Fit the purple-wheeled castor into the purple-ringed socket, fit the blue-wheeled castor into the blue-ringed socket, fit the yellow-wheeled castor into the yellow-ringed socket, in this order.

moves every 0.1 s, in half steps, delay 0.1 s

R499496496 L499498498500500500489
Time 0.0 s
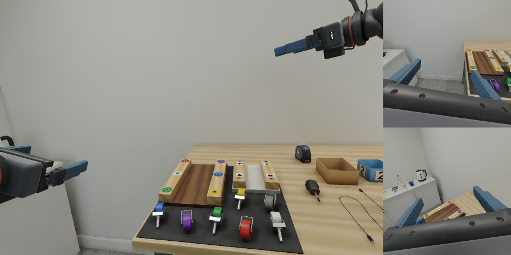C513 R563488400429516569569492572110e687571356 L432533350505521598595528489110e400622229

L507502504498500499500
L519508515497498497478
R499498498 L539518531493494494500
L558530545488492491489
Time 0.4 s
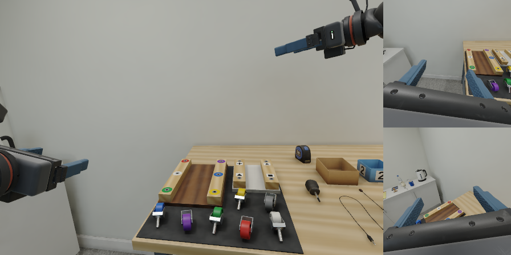C513 R564488400429516569569492572110e687571356 L435535353505523597596527489088e400623231

R501498498 L572538549484492489500
L581546547482490489490
L581548537484490489500
L585554531485490488489
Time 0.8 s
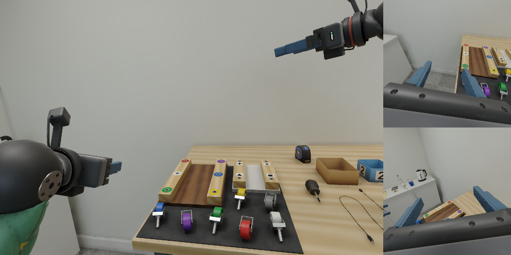C513 R564488400429516569569492572110e687571356 L453546365500535594598517494067e413627251

R497496495 L583554523485490488500e572530555
L585556515482492489493e574530547
L583558506484492489500
L587562501484490489500e532508521
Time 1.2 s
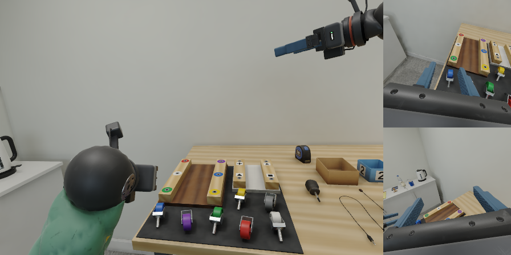C513 R564488400429516569569492572110e687571356 L469557369497545589600510498049e424632259

R499496496 L585562494484492489500e458466516
L580562489484492489500e417434517
L564554486488494491500e425436517
L545536487491496494500e454456517
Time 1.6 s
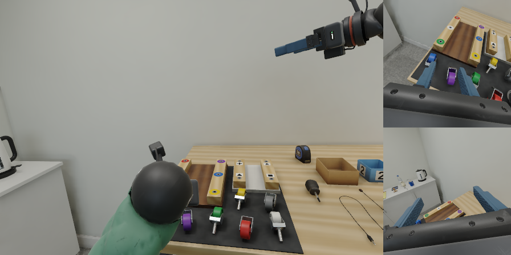C513 R564488400429516569569492572110e687571357 L487570368495554584600502505049e420627263

L525520490e476476512
L510506494497500497500e490488506
L501498496
hold
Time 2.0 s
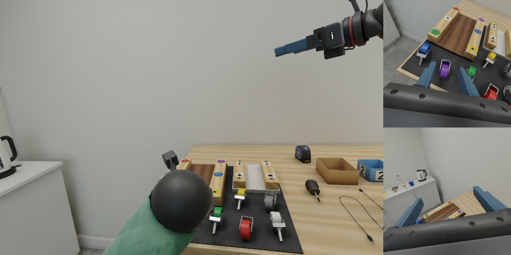C513 R564488400429516569569492572110e687571357 L492575367495557582600500506049e414621265

hold
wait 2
L499496496
hold
hold
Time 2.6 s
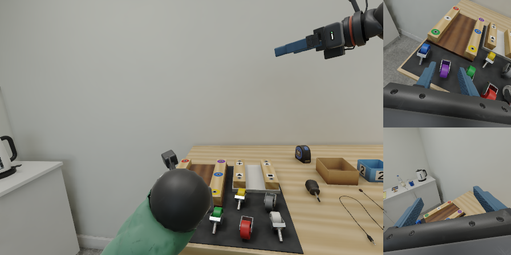C513 R564488400429516569569492572110e687571357 L492574366495557582600500506049e414620265

hold
L499506504e494496498
L499516510e485490494
L500528516e471478492
L499538520500502500500e460468493
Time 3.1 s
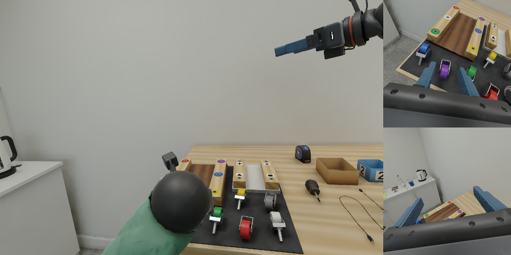C513 R564488400429516569569492572110e687571356 L492577368495557582600500506049e410618264

L496540522e456462494
L497534520e461462498
L498522514e470468502
L500514508e481478503
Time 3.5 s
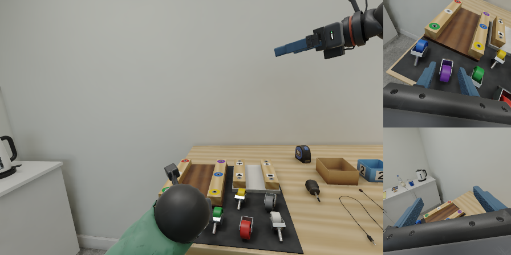C513 R564488400429516569569492572110e687571356 L491585373496557582600500505049e404612263

L499506502e491488502
hold
hold
L499496498500500500460
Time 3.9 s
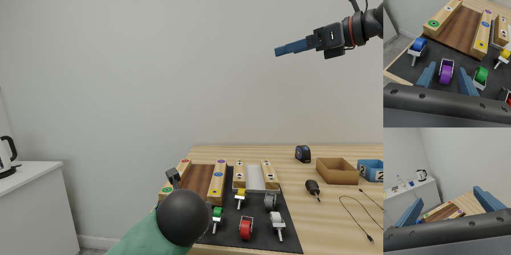C513 R564488400429516569569492572110e687571356 L491587374496557582600500505049e401609263

L499496498500500500460
L499496498502500501460
hold
L501498498500500500500
L501498498500500500461
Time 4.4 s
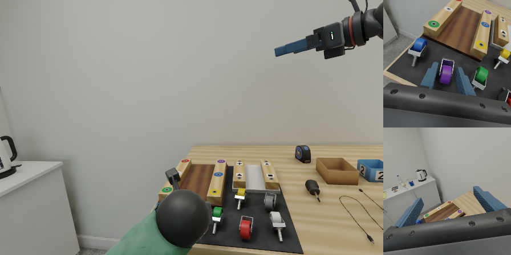C513 R564488400429516569569492572110e687571356 L491587374496557582600500505029e401609263

hold
hold
hold
hold
L499484498496500499500
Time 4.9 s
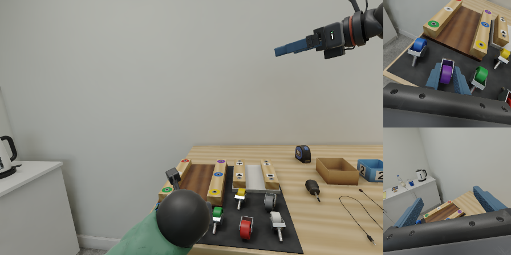C513 R564488400429516569569492572110e687571356 L491587374496557582600500505027e401609263

L501468498492502500500
L503444503484504500500
L507428512478504498500
L517430536473504499500
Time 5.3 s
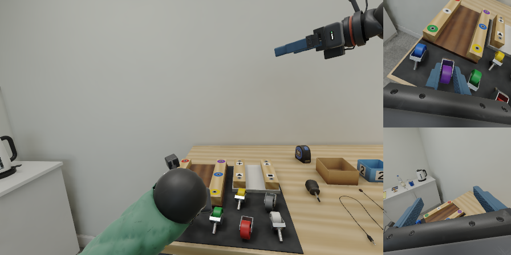C513 R564488400429516569569492572110e687571356 L492577375498566575600500503027e402602274

L526444557471504500500e537436608
L532462573471506500500e526414602
L533476584471506498500e534416596
L534484588473504499500e536418589
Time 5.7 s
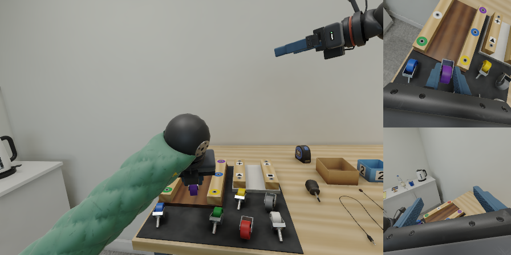C513 R564488400429516569569492572110e687571357 L498569388500579562600501500027e407590291

L537486591473504499500e539418583
L534484588475506501500
L534486588475506501500
L536488589475504499500
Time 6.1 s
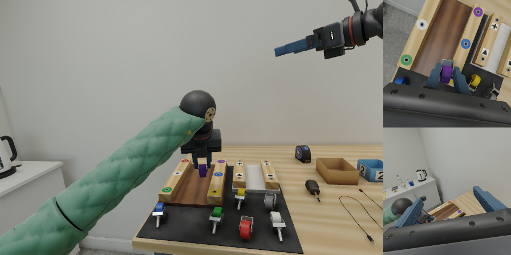C513 R564488400429516569569492572110e687571357 L506567411502591541600500495027e420570313

L536486589475504501500
L534486588477504502500e577418569
L534484588477504502500e582410566
L532484588477504502500
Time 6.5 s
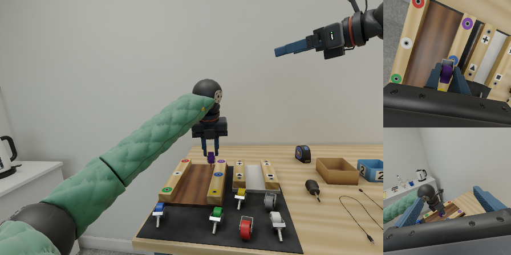C513 R564488400429516569569492572110e687570357 L513565428502597525600500493027e432559324

L533492584477504502500
L530496581479504502500
L526502571481504503500
L519506551487504503500
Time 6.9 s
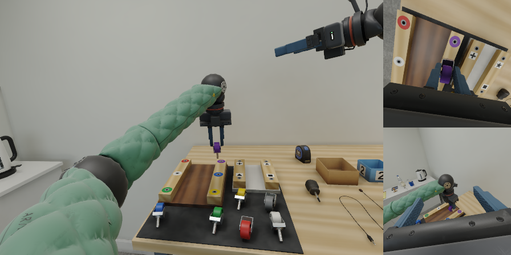C513 R564488400429516569569492572110e687570357 L521564448501600504599499489027e460541338

L511506530493502502500
L501504513
hold
R497496497
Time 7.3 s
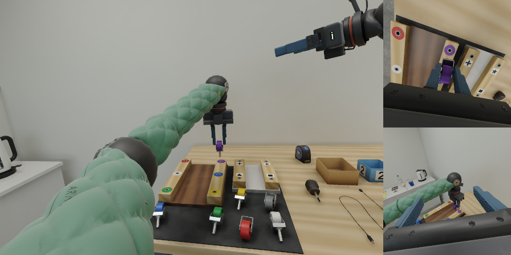C513 R564488400429516569569492572110e686570357 L523566452500600501599500488027e468537340

hold
L500498500
L506502510
R499496496 L509506519
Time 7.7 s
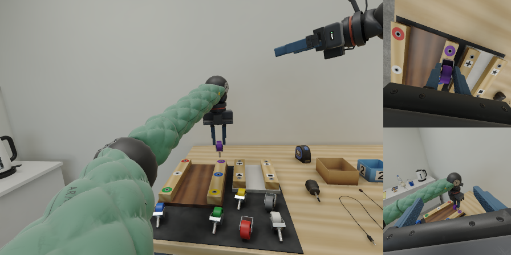C513 R564488400429516569569492572110e687570357 L523566454500600501599500488027e469537341

L509514519500500500500
L505518514
L503518505
L501510498
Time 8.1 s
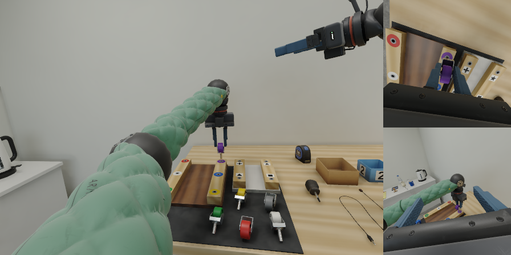C513 R564488400429516569569492572110e686570357 L525570457500600500599500488027e475536342

L497508497
L499506498
L499504496
L499502496
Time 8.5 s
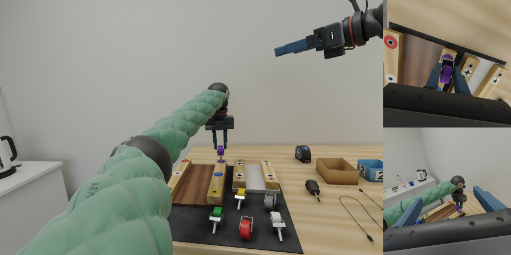C513 R564488400429515569569492572110e687570357 L525572458500600501599500488027e475537342

L499500496
hold
hold
L499502496
L499510496
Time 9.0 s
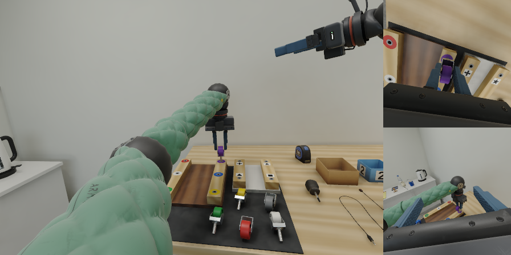C513 R564488400429516569569492572110e687570357 L525573458500600501599500488027e474538342

L499514496
L499514496
L499516496
L501514496
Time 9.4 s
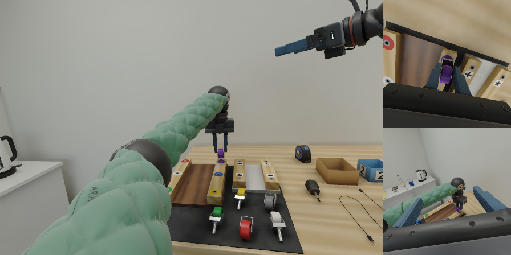C513 R564488400429515569569492572110e687570357 L525576457500600501599500488027e474539341

L501518496
L501518498
L499510498
hold
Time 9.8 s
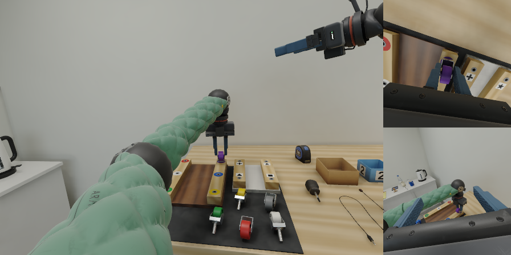C513 R564488400429515569569492572110e686570357 L525579457500600500599500488027e475540341

hold
hold
L501500498
L501494498
hold
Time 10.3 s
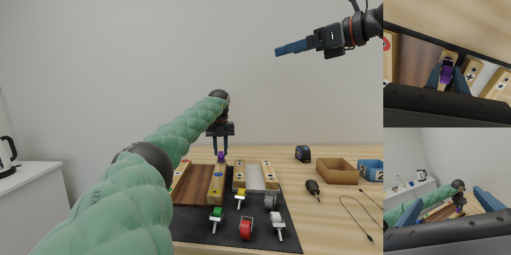C513 R564488400429516569569492572110e686571357 L525578458500600500599500488027e475540341

L499494496
hold
hold
hold
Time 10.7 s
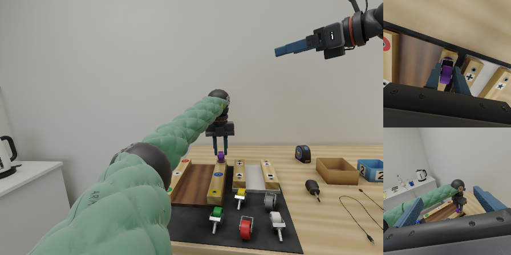C513 R564488400429516569569492572110e687570357 L525578457500600501599500488027e474541341

L501498496
L501502496
hold
L499502496500500500522
hold
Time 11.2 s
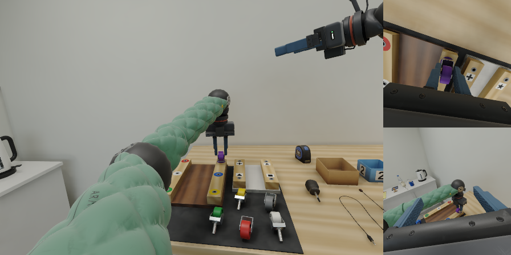C513 R564488400429515569569492572110e686570357 L525579457500600501599500488027e474541341

hold
hold
hold
hold
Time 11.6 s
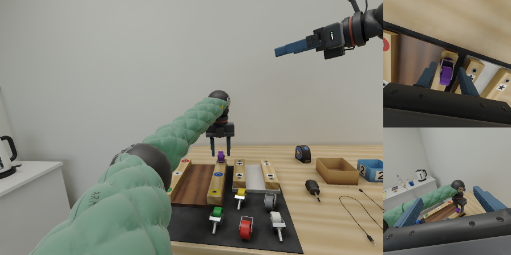C513 R564488400429516569569492572110e686570357 L524579457500600501599500488049e474541341

L501480496
L498466493
L484452475504498499500
L467448454506498500500e442518486
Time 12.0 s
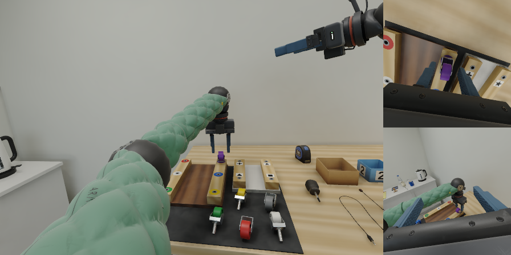C513 R564488400429515569569492572110e686570357 L524573456500600502599500489049e470539341

L448460434504498499500e418536475
R497496497 L441480420505498497500e401540469
L437494412504498499500e382514460
L436500408504498499500e377484456
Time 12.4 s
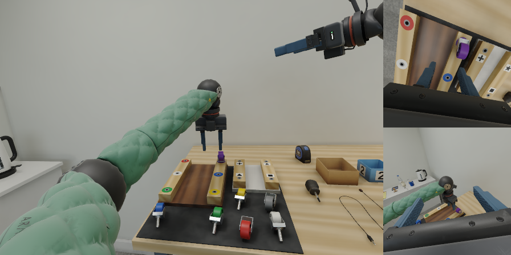C513 R563488400429516569569492572110e687570357 L512569440500600507600500490049e446545333

L436500408e387488451
L436502408502498499500e404514449
L435502410502498499500e411524445
R501496498 L435502412502498499500e407496439
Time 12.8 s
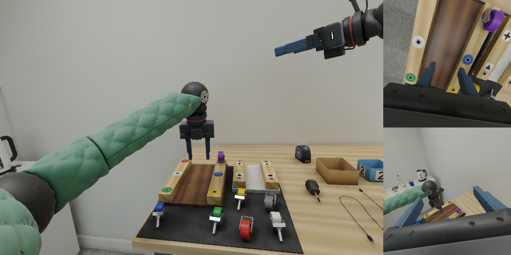C513 R564488400429515569569492572110e687570357 L501569424500599510600501491049e426544324

L437502412502500499500e410490436
L436500408504498499500
L438504408504498499500
R499498498 L435508410502498499500
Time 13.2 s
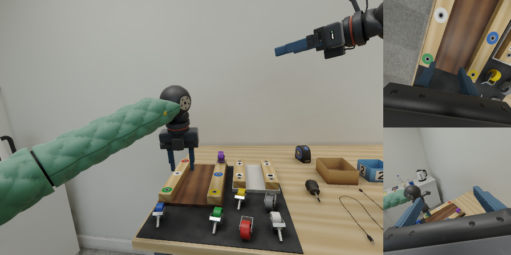C513 R564488400429515569569492572110e687570356 L487570405501599514600500493049e406544309

L436514414502498499500
L439520419504498499500
L452522433
L470516457
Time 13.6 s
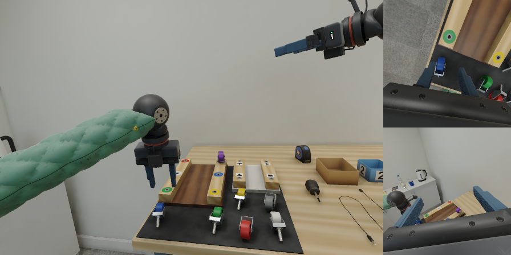C513 R564488400429516569569492572110e687571356 L474574388501598517600500494049e390548292

L487508480
L496502493500500500500
hold
hold
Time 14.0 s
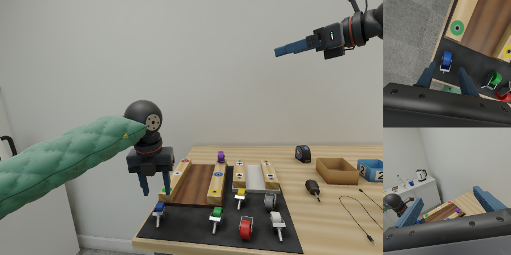C513 R564488400429516569569492572110e687571356 L472575384501598518600500494049e386550286

L497506495496500501500
L498518493492498500500
L501534490489496501500
R499496498 L501542490487498501500
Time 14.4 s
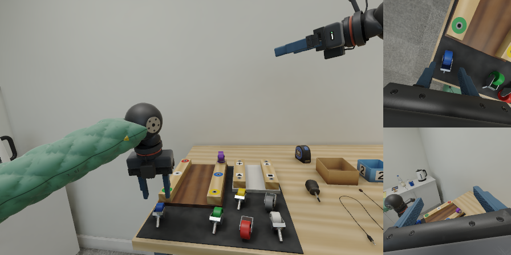C513 R564488400429516569569492572110e687571356 L472578383501599513600500495049e386551287

L499542489485498500500
L497536489487498501500
L498526491492500500500
L500516494494502500500
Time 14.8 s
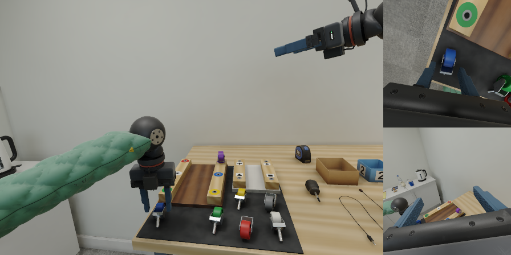C513 R564488400429516569569492572110e687571356 L472588381500600503600500496049e388555288

hold
L501500498
hold
L499498498500500500460
L499498498500500500460
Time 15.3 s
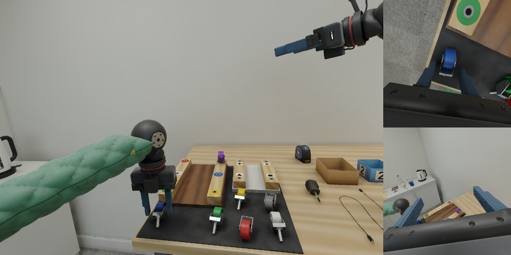C513 R564488400429516569569492572110e687571356 L472589381500600502600500495049e388555288

L499496498500500500460
L501496498500500500472
hold
hold
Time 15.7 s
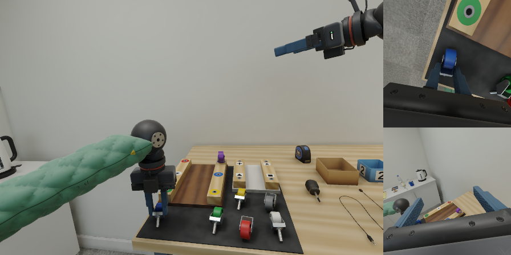C513 R563488400429516569569492572110e687571356 L472589381500600501600500495027e388555288

hold
hold
L499486498506498500500
L498472499513494499500
L501454504521492499500
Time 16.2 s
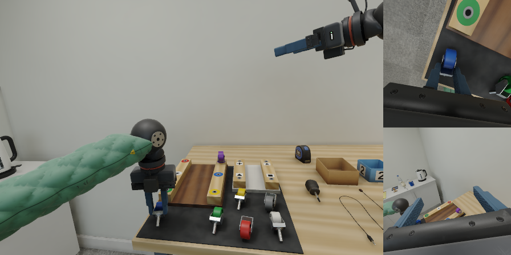C513 R563488400429516569569492572110e687571356 L472588381500600504600500497027e388555288

L504442509529490500500
L508440515533490501500
L515444521533490501500
L524456525533490501500
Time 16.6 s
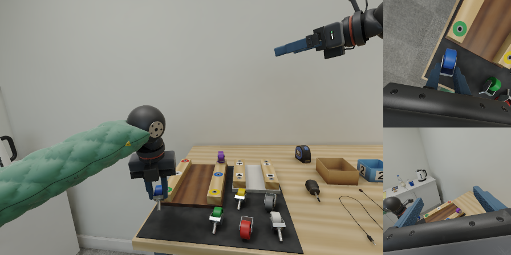C513 R564488400429515569569492572110e687571356 L473577384499597525600501504027e386552286

L530462533535488501500
L535470539534488503500
L538476542534488503500
L546480544534488505500
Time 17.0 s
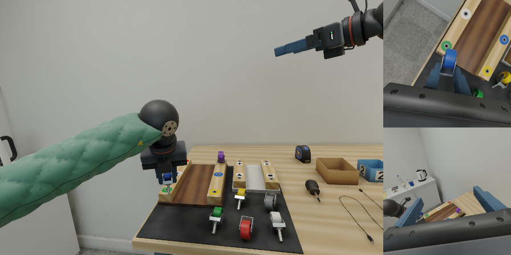C513 R564488400429516569569492572110e687571356 L481569394493586550599500514027e389552290

L548484546534490505500
L548486546534490505500
L546488546533488507500
L546494546533488507500
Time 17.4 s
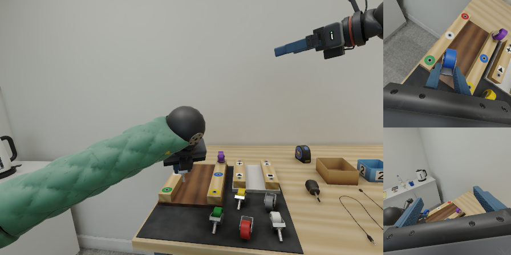C513 R564488400429516569569492572110e687571356 L490567403486574566598500521027e395553297

L542498543531490506500e547512542
L533502530523492506500
L520502518515494504500
L509500506510498503500
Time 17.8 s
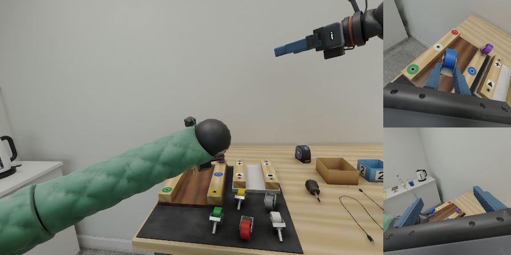C513 R564488400429516569569492572110e687570357 L498567411477559578596500528027e403555305

L502498501504500501500
hold
L499498498
L501498498
L512498509
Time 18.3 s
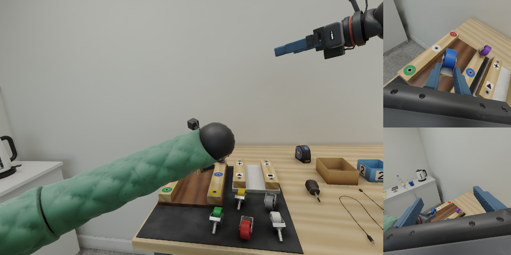C513 R564488400429516569569492572110e687570357 L499568412477556579596500528027e405556306

L527500522
L546502535
L558506545
L560508547
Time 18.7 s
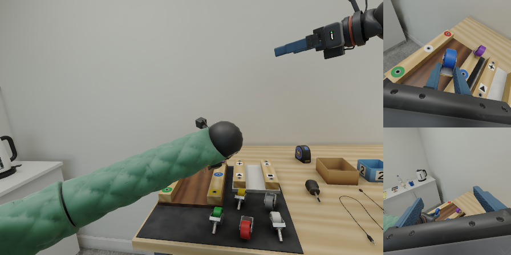C513 R564488400429516569569492572110e687570357 L508569420476557579596500529027e414557313

R499496496 L553510541e555498540
L541512532e542478534
L529514522e528468526
L516516511e517482515
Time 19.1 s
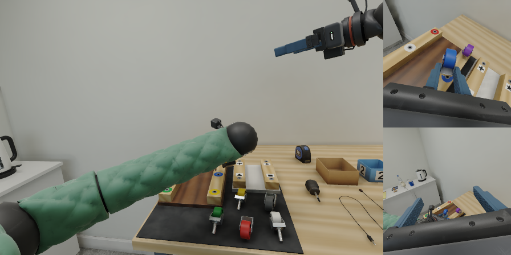C513 R564488400429516569569492572110e687570357 L517572427476556579596500529027e421555319

L504516501
L501512498
L499510498
L499506498
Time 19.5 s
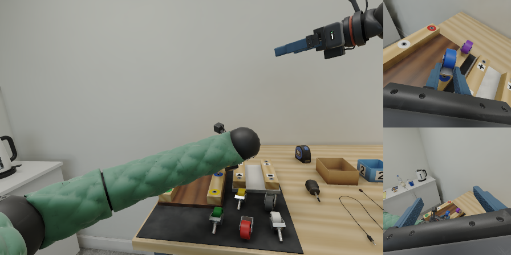C513 R564488400429516569569492572110e687570357 L518576428477557579596500528027e423553320

L501504496
hold
hold
hold
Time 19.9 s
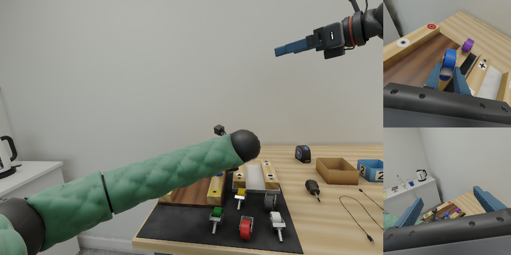C513 R564488400429516569569492572110e687570357 L518577428476556579596500528027e423554320

L499502498
L499510498
L499514498
L499514498
L499516498
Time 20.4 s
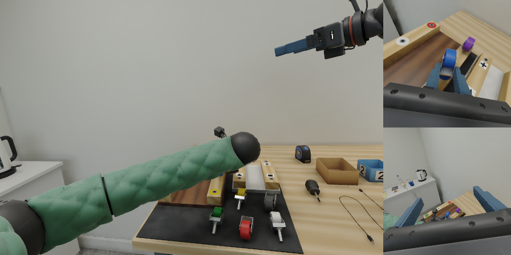C513 R564488400429515569569492572110e687570357 L518580428477556579596500528027e423555320

L499514498
L499518498
L499518498
hold
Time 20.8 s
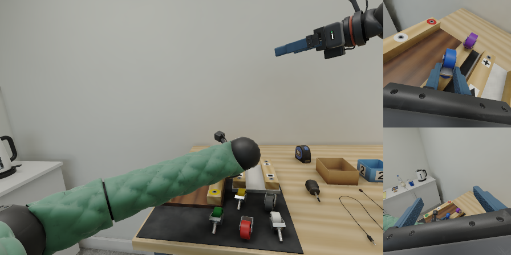C513 R564488400429516569569492572110e687570357 L518582428477556580596500528027e423557319

hold
L499510498
hold
L499508498
L499502498
L499496498
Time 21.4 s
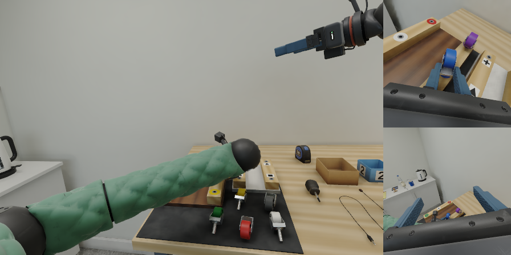C513 R564488400429516569569492572110e687571357 L518582428477555580596500528027e423557319

hold
hold
hold
L499498498
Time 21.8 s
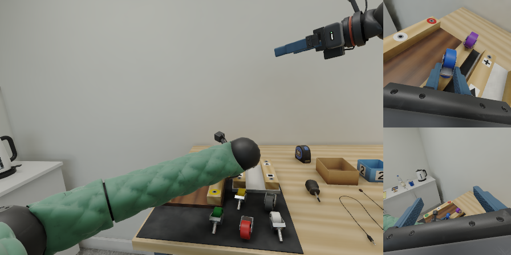C513 R564488400429516569569492572110e687570357 L518582428477556579596500528027e423557320

L499502498
hold
L499502498500500500522
hold
hold
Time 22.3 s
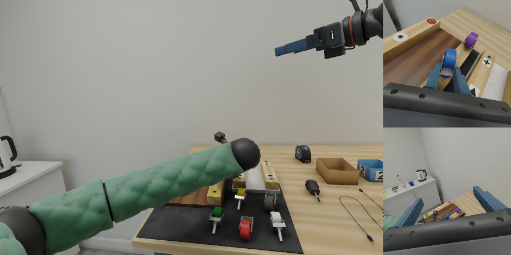C513 R564488400429515569569492572110e687570357 L518583428477556580596500528032e423557319

hold
hold
hold
hold
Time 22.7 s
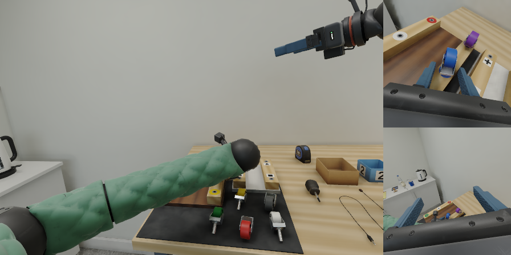C513 R564488400429516569569492572110e687570357 L518583428477556579596500528049e423557319

hold
R506510502497504497500 L502492494496504499500
R517524507493508496500 L505486489490508497500
R534544513485514494500 L507478483485514496500
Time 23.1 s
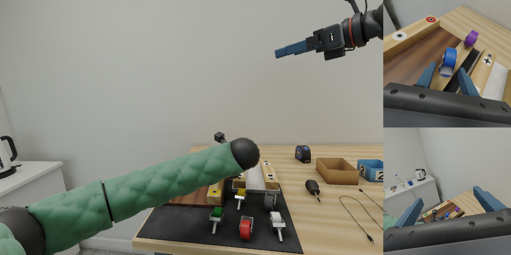C513 R565490401431518570570493571110e687570356 L518583428478558579596500526049e423557319

R544562520480518490500 L508472479478520496500
R548570523478520490500 L509470474476522496500
R549572524478522490500 L512472472474522495500
R551574524476524489500 L515476469474522497500e495472503
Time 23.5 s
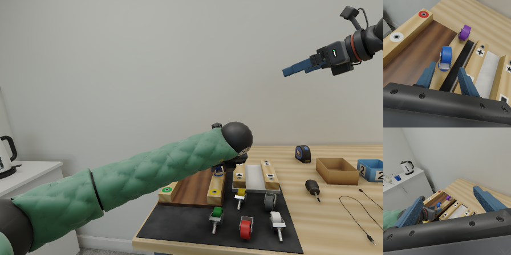C513 R574504406442532575578498562110e695570349 L521578423491570571599500512049e419553318

R551572524476522489500 L515478467474522497500
R552574522476522489500 L514480462473524499500
R552574521476522487500 L515482461473522501500
R551570520476522487500 L515484461475522501500
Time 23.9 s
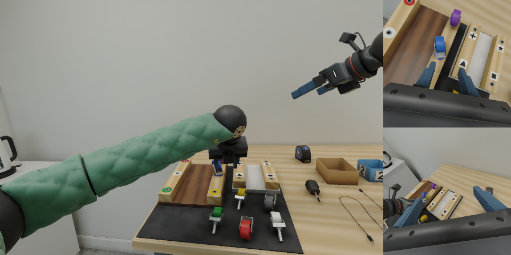C513 R587522412459551576588501547110e704569340 L524573415503584554600500494049e417546318

R552572522476522489500 L517488459474522503500
R552572522476522489500 L515494459474522503500
R549568519478522490500 L515496459474522503500
R538550512484516491500 L513498458476524506500
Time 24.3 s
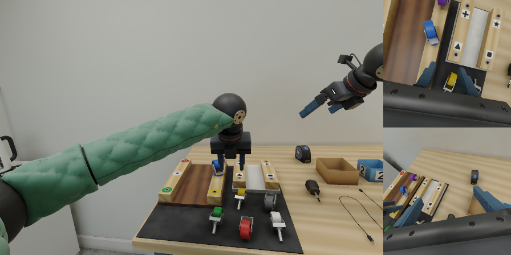C513 R597536417473565571594501534110e708568336 L528572408508592539598500479049e418543319

R525532507489510493500 L513502458475524508500
R514514502493506496500 L513508458475522508500
L512512462477520508500
L508512471481516507500
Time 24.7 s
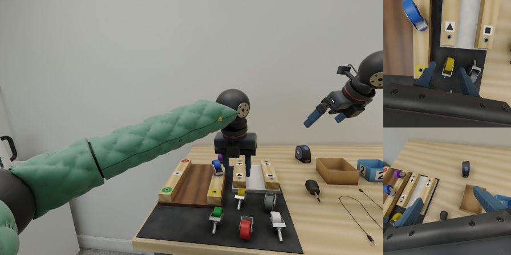C513 R601543419481571568596500527110e710566334 L531574400508598520593500463049e421541321

L505508481488512505500
L501502488495506503500
hold
hold
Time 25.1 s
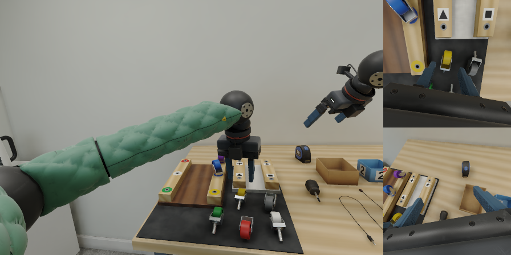C513 R601543419481571568596500527110e709566334 L532575396506599513590500457049e423541323

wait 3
R499494496
hold
hold
R499496496
hold
L501498498
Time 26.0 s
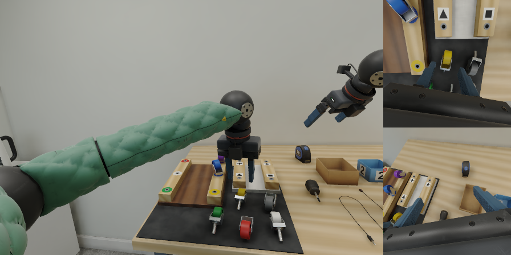C513 R601543418481571568596500527110e710566334 L532575396506599513590500457049e423541323

R499496498 L499506498498498501500
L497518495493498502500
L496532493491496504500
L494540490488496505500
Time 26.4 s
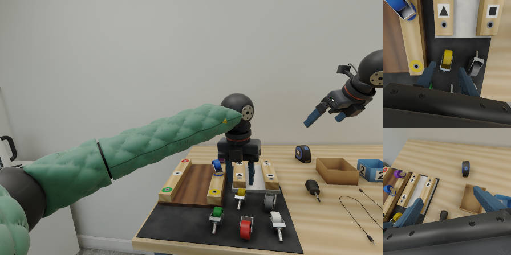C513 R601543418481571568596500527110e709566334 L531579396505599509591500458049e424542323

L494540490488498507500
L496536491488500507500
L498526491491500504500
L498516493493500502500
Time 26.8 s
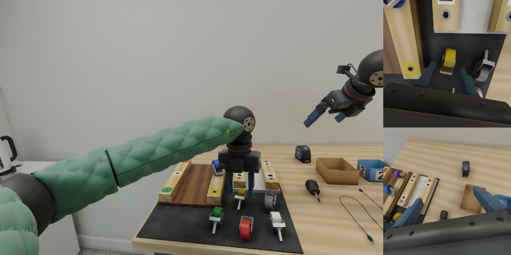C513 R601543419481571568596500527110e709566334 L531588395500600500591500459049e426545324

L497506495
hold
L501498498500500500460
L501498498500500500460
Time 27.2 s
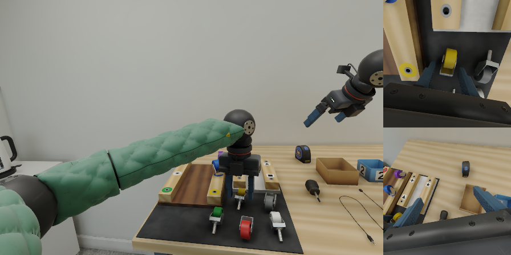C513 R601543418481571568596500527110e709566334 L530589394499600498591500459049e427546324

L499498498500500500460
hold
L499496498500500500472
hold
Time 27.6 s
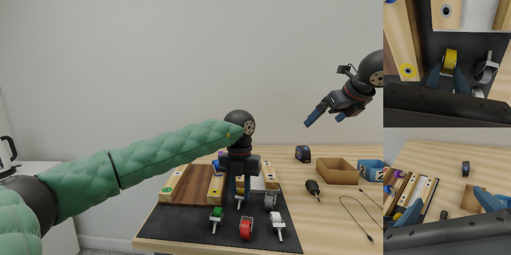C513 R601543419481571568596500527110e709566334 L530589394499600498591500459027e427546324

hold
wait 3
L501486498507500498500
L502474501514500494500
L501458502524500490500
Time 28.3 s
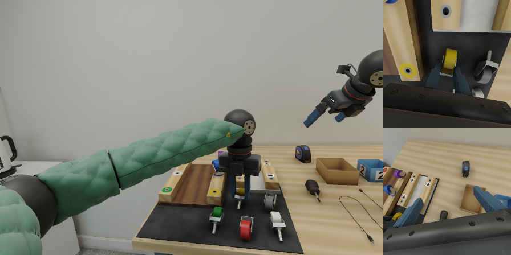C513 R601543419481571568596500527110e709566334 L531588394500600501591500459027e425545323

L503446505529500485500
L503440505533500484500
L503446503533502484500
L502452501535502485500
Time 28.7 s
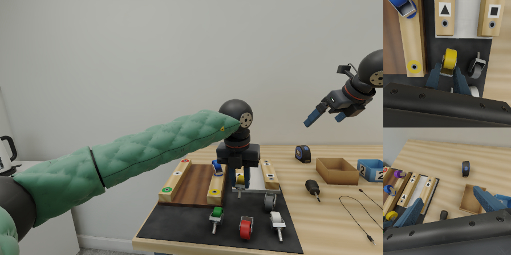C513 R601543418481571568596500527110e709566334 L531577396510597523591500459027e418544319

L501458498536502483500
L499464496536500483500
L500472494534500482500
L500478492533502484500
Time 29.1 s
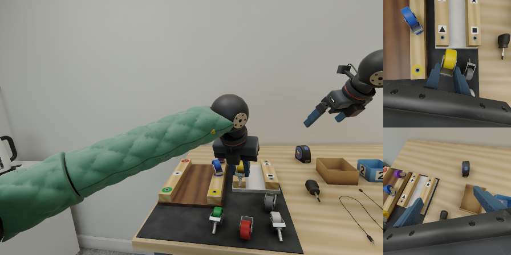C513 R601543419481571568596500527110e709566334 L532570396520588544591500458027e411546314

L496482491536502483500
L497490489536502483500
L497496487533500484500
L499500489526500488500
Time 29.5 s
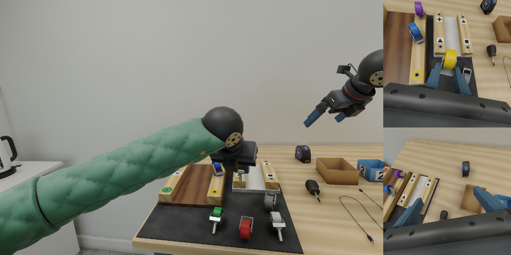C513 R601543418481571568596500527110e709566334 L531567394531568566590500457027e403558303

L498502491517500492500
L498502493
L499500496502500499500
hold
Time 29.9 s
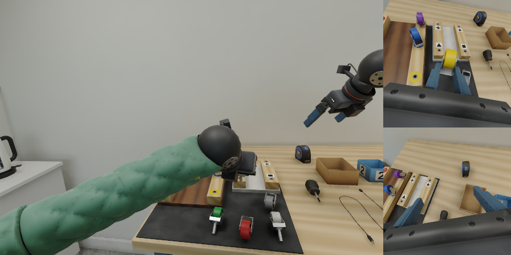C513 R601543419481571568596500527110e709566334 L531568393534560572590500457027e401563300

hold
L483498502
L467500508
L446504514
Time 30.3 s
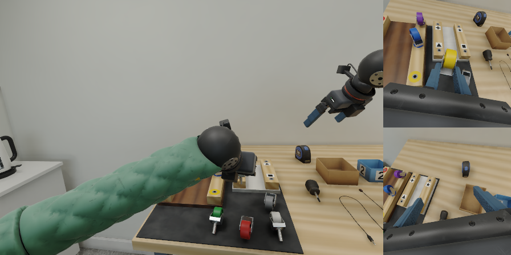C513 R601543419481571568596500527110e709566334 L529568394534560572590500457027e399563298

L435506518e468496466
L435508518e466496464
L446510514e478500473
L464516509e485508479
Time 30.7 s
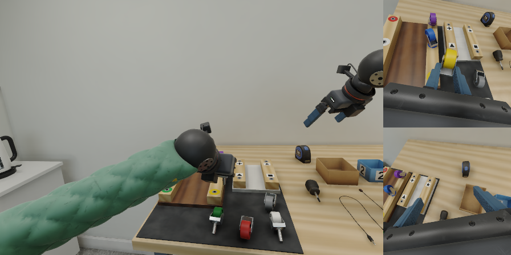C513 R601543418481571568596500527110e710566334 L518570397535560572590500457027e394562292

L476520506e492512485
L489518501e498512493
L496514499
L499510498
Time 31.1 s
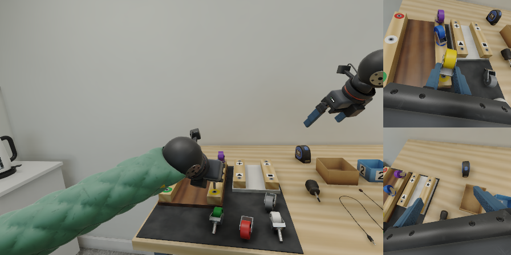C513 R601543419481571568596500527110e710566334 L512574399535560572590500457027e391564289

L499508498
L499506498
L499502498
hold
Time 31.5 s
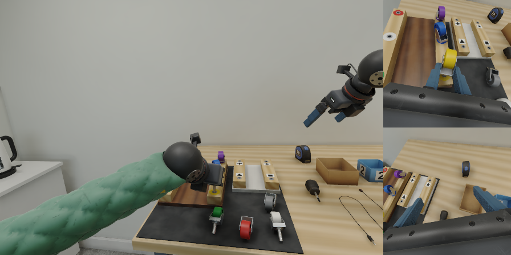C513 R601543419481571568596500527110e710566334 L512577399534560573590500457027e391565288

hold
L499504498
L499510498
L501514498
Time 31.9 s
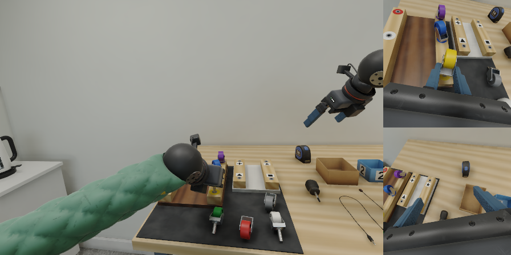C513 R601543418481571568596500527110e710566334 L512578399534560572590500457027e391566288

L501514496
L501516498
L499514498
L499518498500502500500
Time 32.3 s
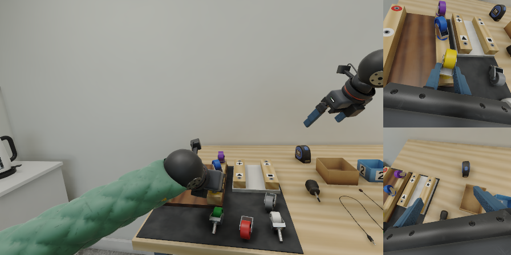C513 R601543418481571568596500527110e709566334 L512581399534559573590500457027e392568287

L501518498
L501510498
hold
hold
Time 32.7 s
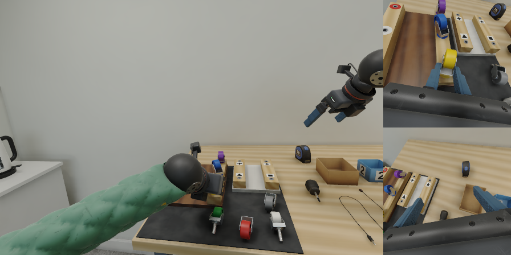C513 R601543418481571568596500527110e709566334 L512582399535559573590500456027e392570286

L501502498
L501496498
L501494498
hold
hold
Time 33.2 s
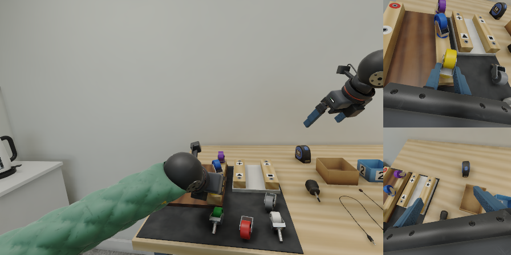C513 R601543419481571568596500527110e709566334 L512582399535560572590500456027e392569287

hold
L499498496
L499502496
hold
L501502498498500499522
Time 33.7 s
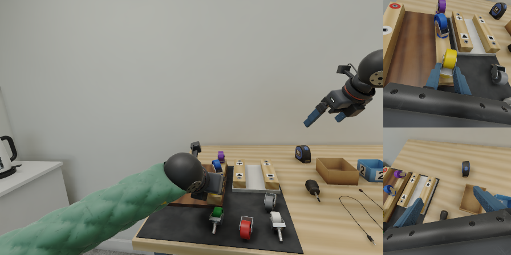C513 R601543418481571568596500527110e710566334 L512582399535559573590501457027e392570286

L501502498498500499500e504496507
hold
hold
hold
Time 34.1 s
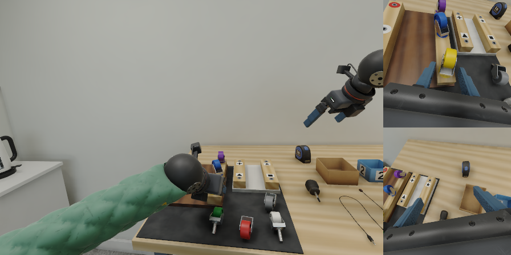C513 R601543419481571568596500527110e710566334 L512583399535559573590500457049e392569287

hold
hold
L496488493
L494474486498500501500
L490454475493500502500
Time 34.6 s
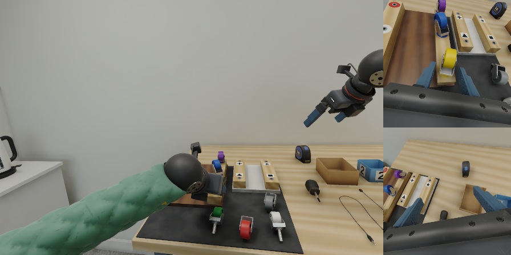C513 R601543419481571568596500527110e710566334 L512582399535559572590500457049e391569286

L490436468491500504500e489448509
L492426462490500506500e489438511
L496422462490500506500e494438515
L496420460488500505500e492438512
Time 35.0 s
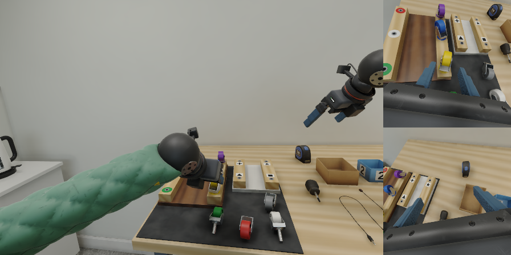C513 R601543418481571568596500527110e710566334 L510569392533565568590500457049e388555288

L498418456488500507500
L498426448486500506500
L499438442486500506500
L497470449488500505500
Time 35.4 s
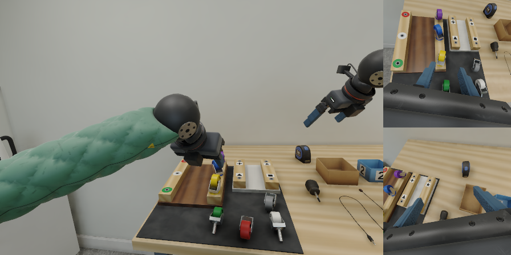C513 R601543419481571568596500527110e710566334 L510553382530573562590500457049e386542289

L498496460493500504500
L500508477495500503500
hold
hold
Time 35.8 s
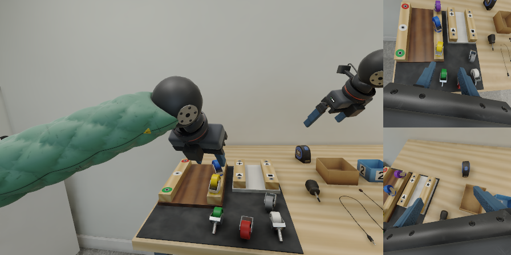C513 R601543418481571568596500527110e710566334 L510552375528576558590500457049e386541289

L499496498
hold
hold
hold
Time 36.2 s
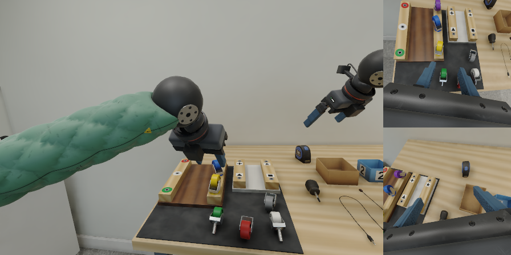C513 R601543419481571568596500527110e710566334 L510552375528577558590500457049e386541289

hold
hold
hold
hold
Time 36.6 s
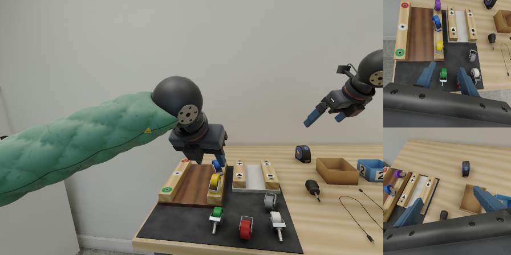C513 R601543419481571568596500527110e710566334 L510552375528577558590500457049e386541289

done
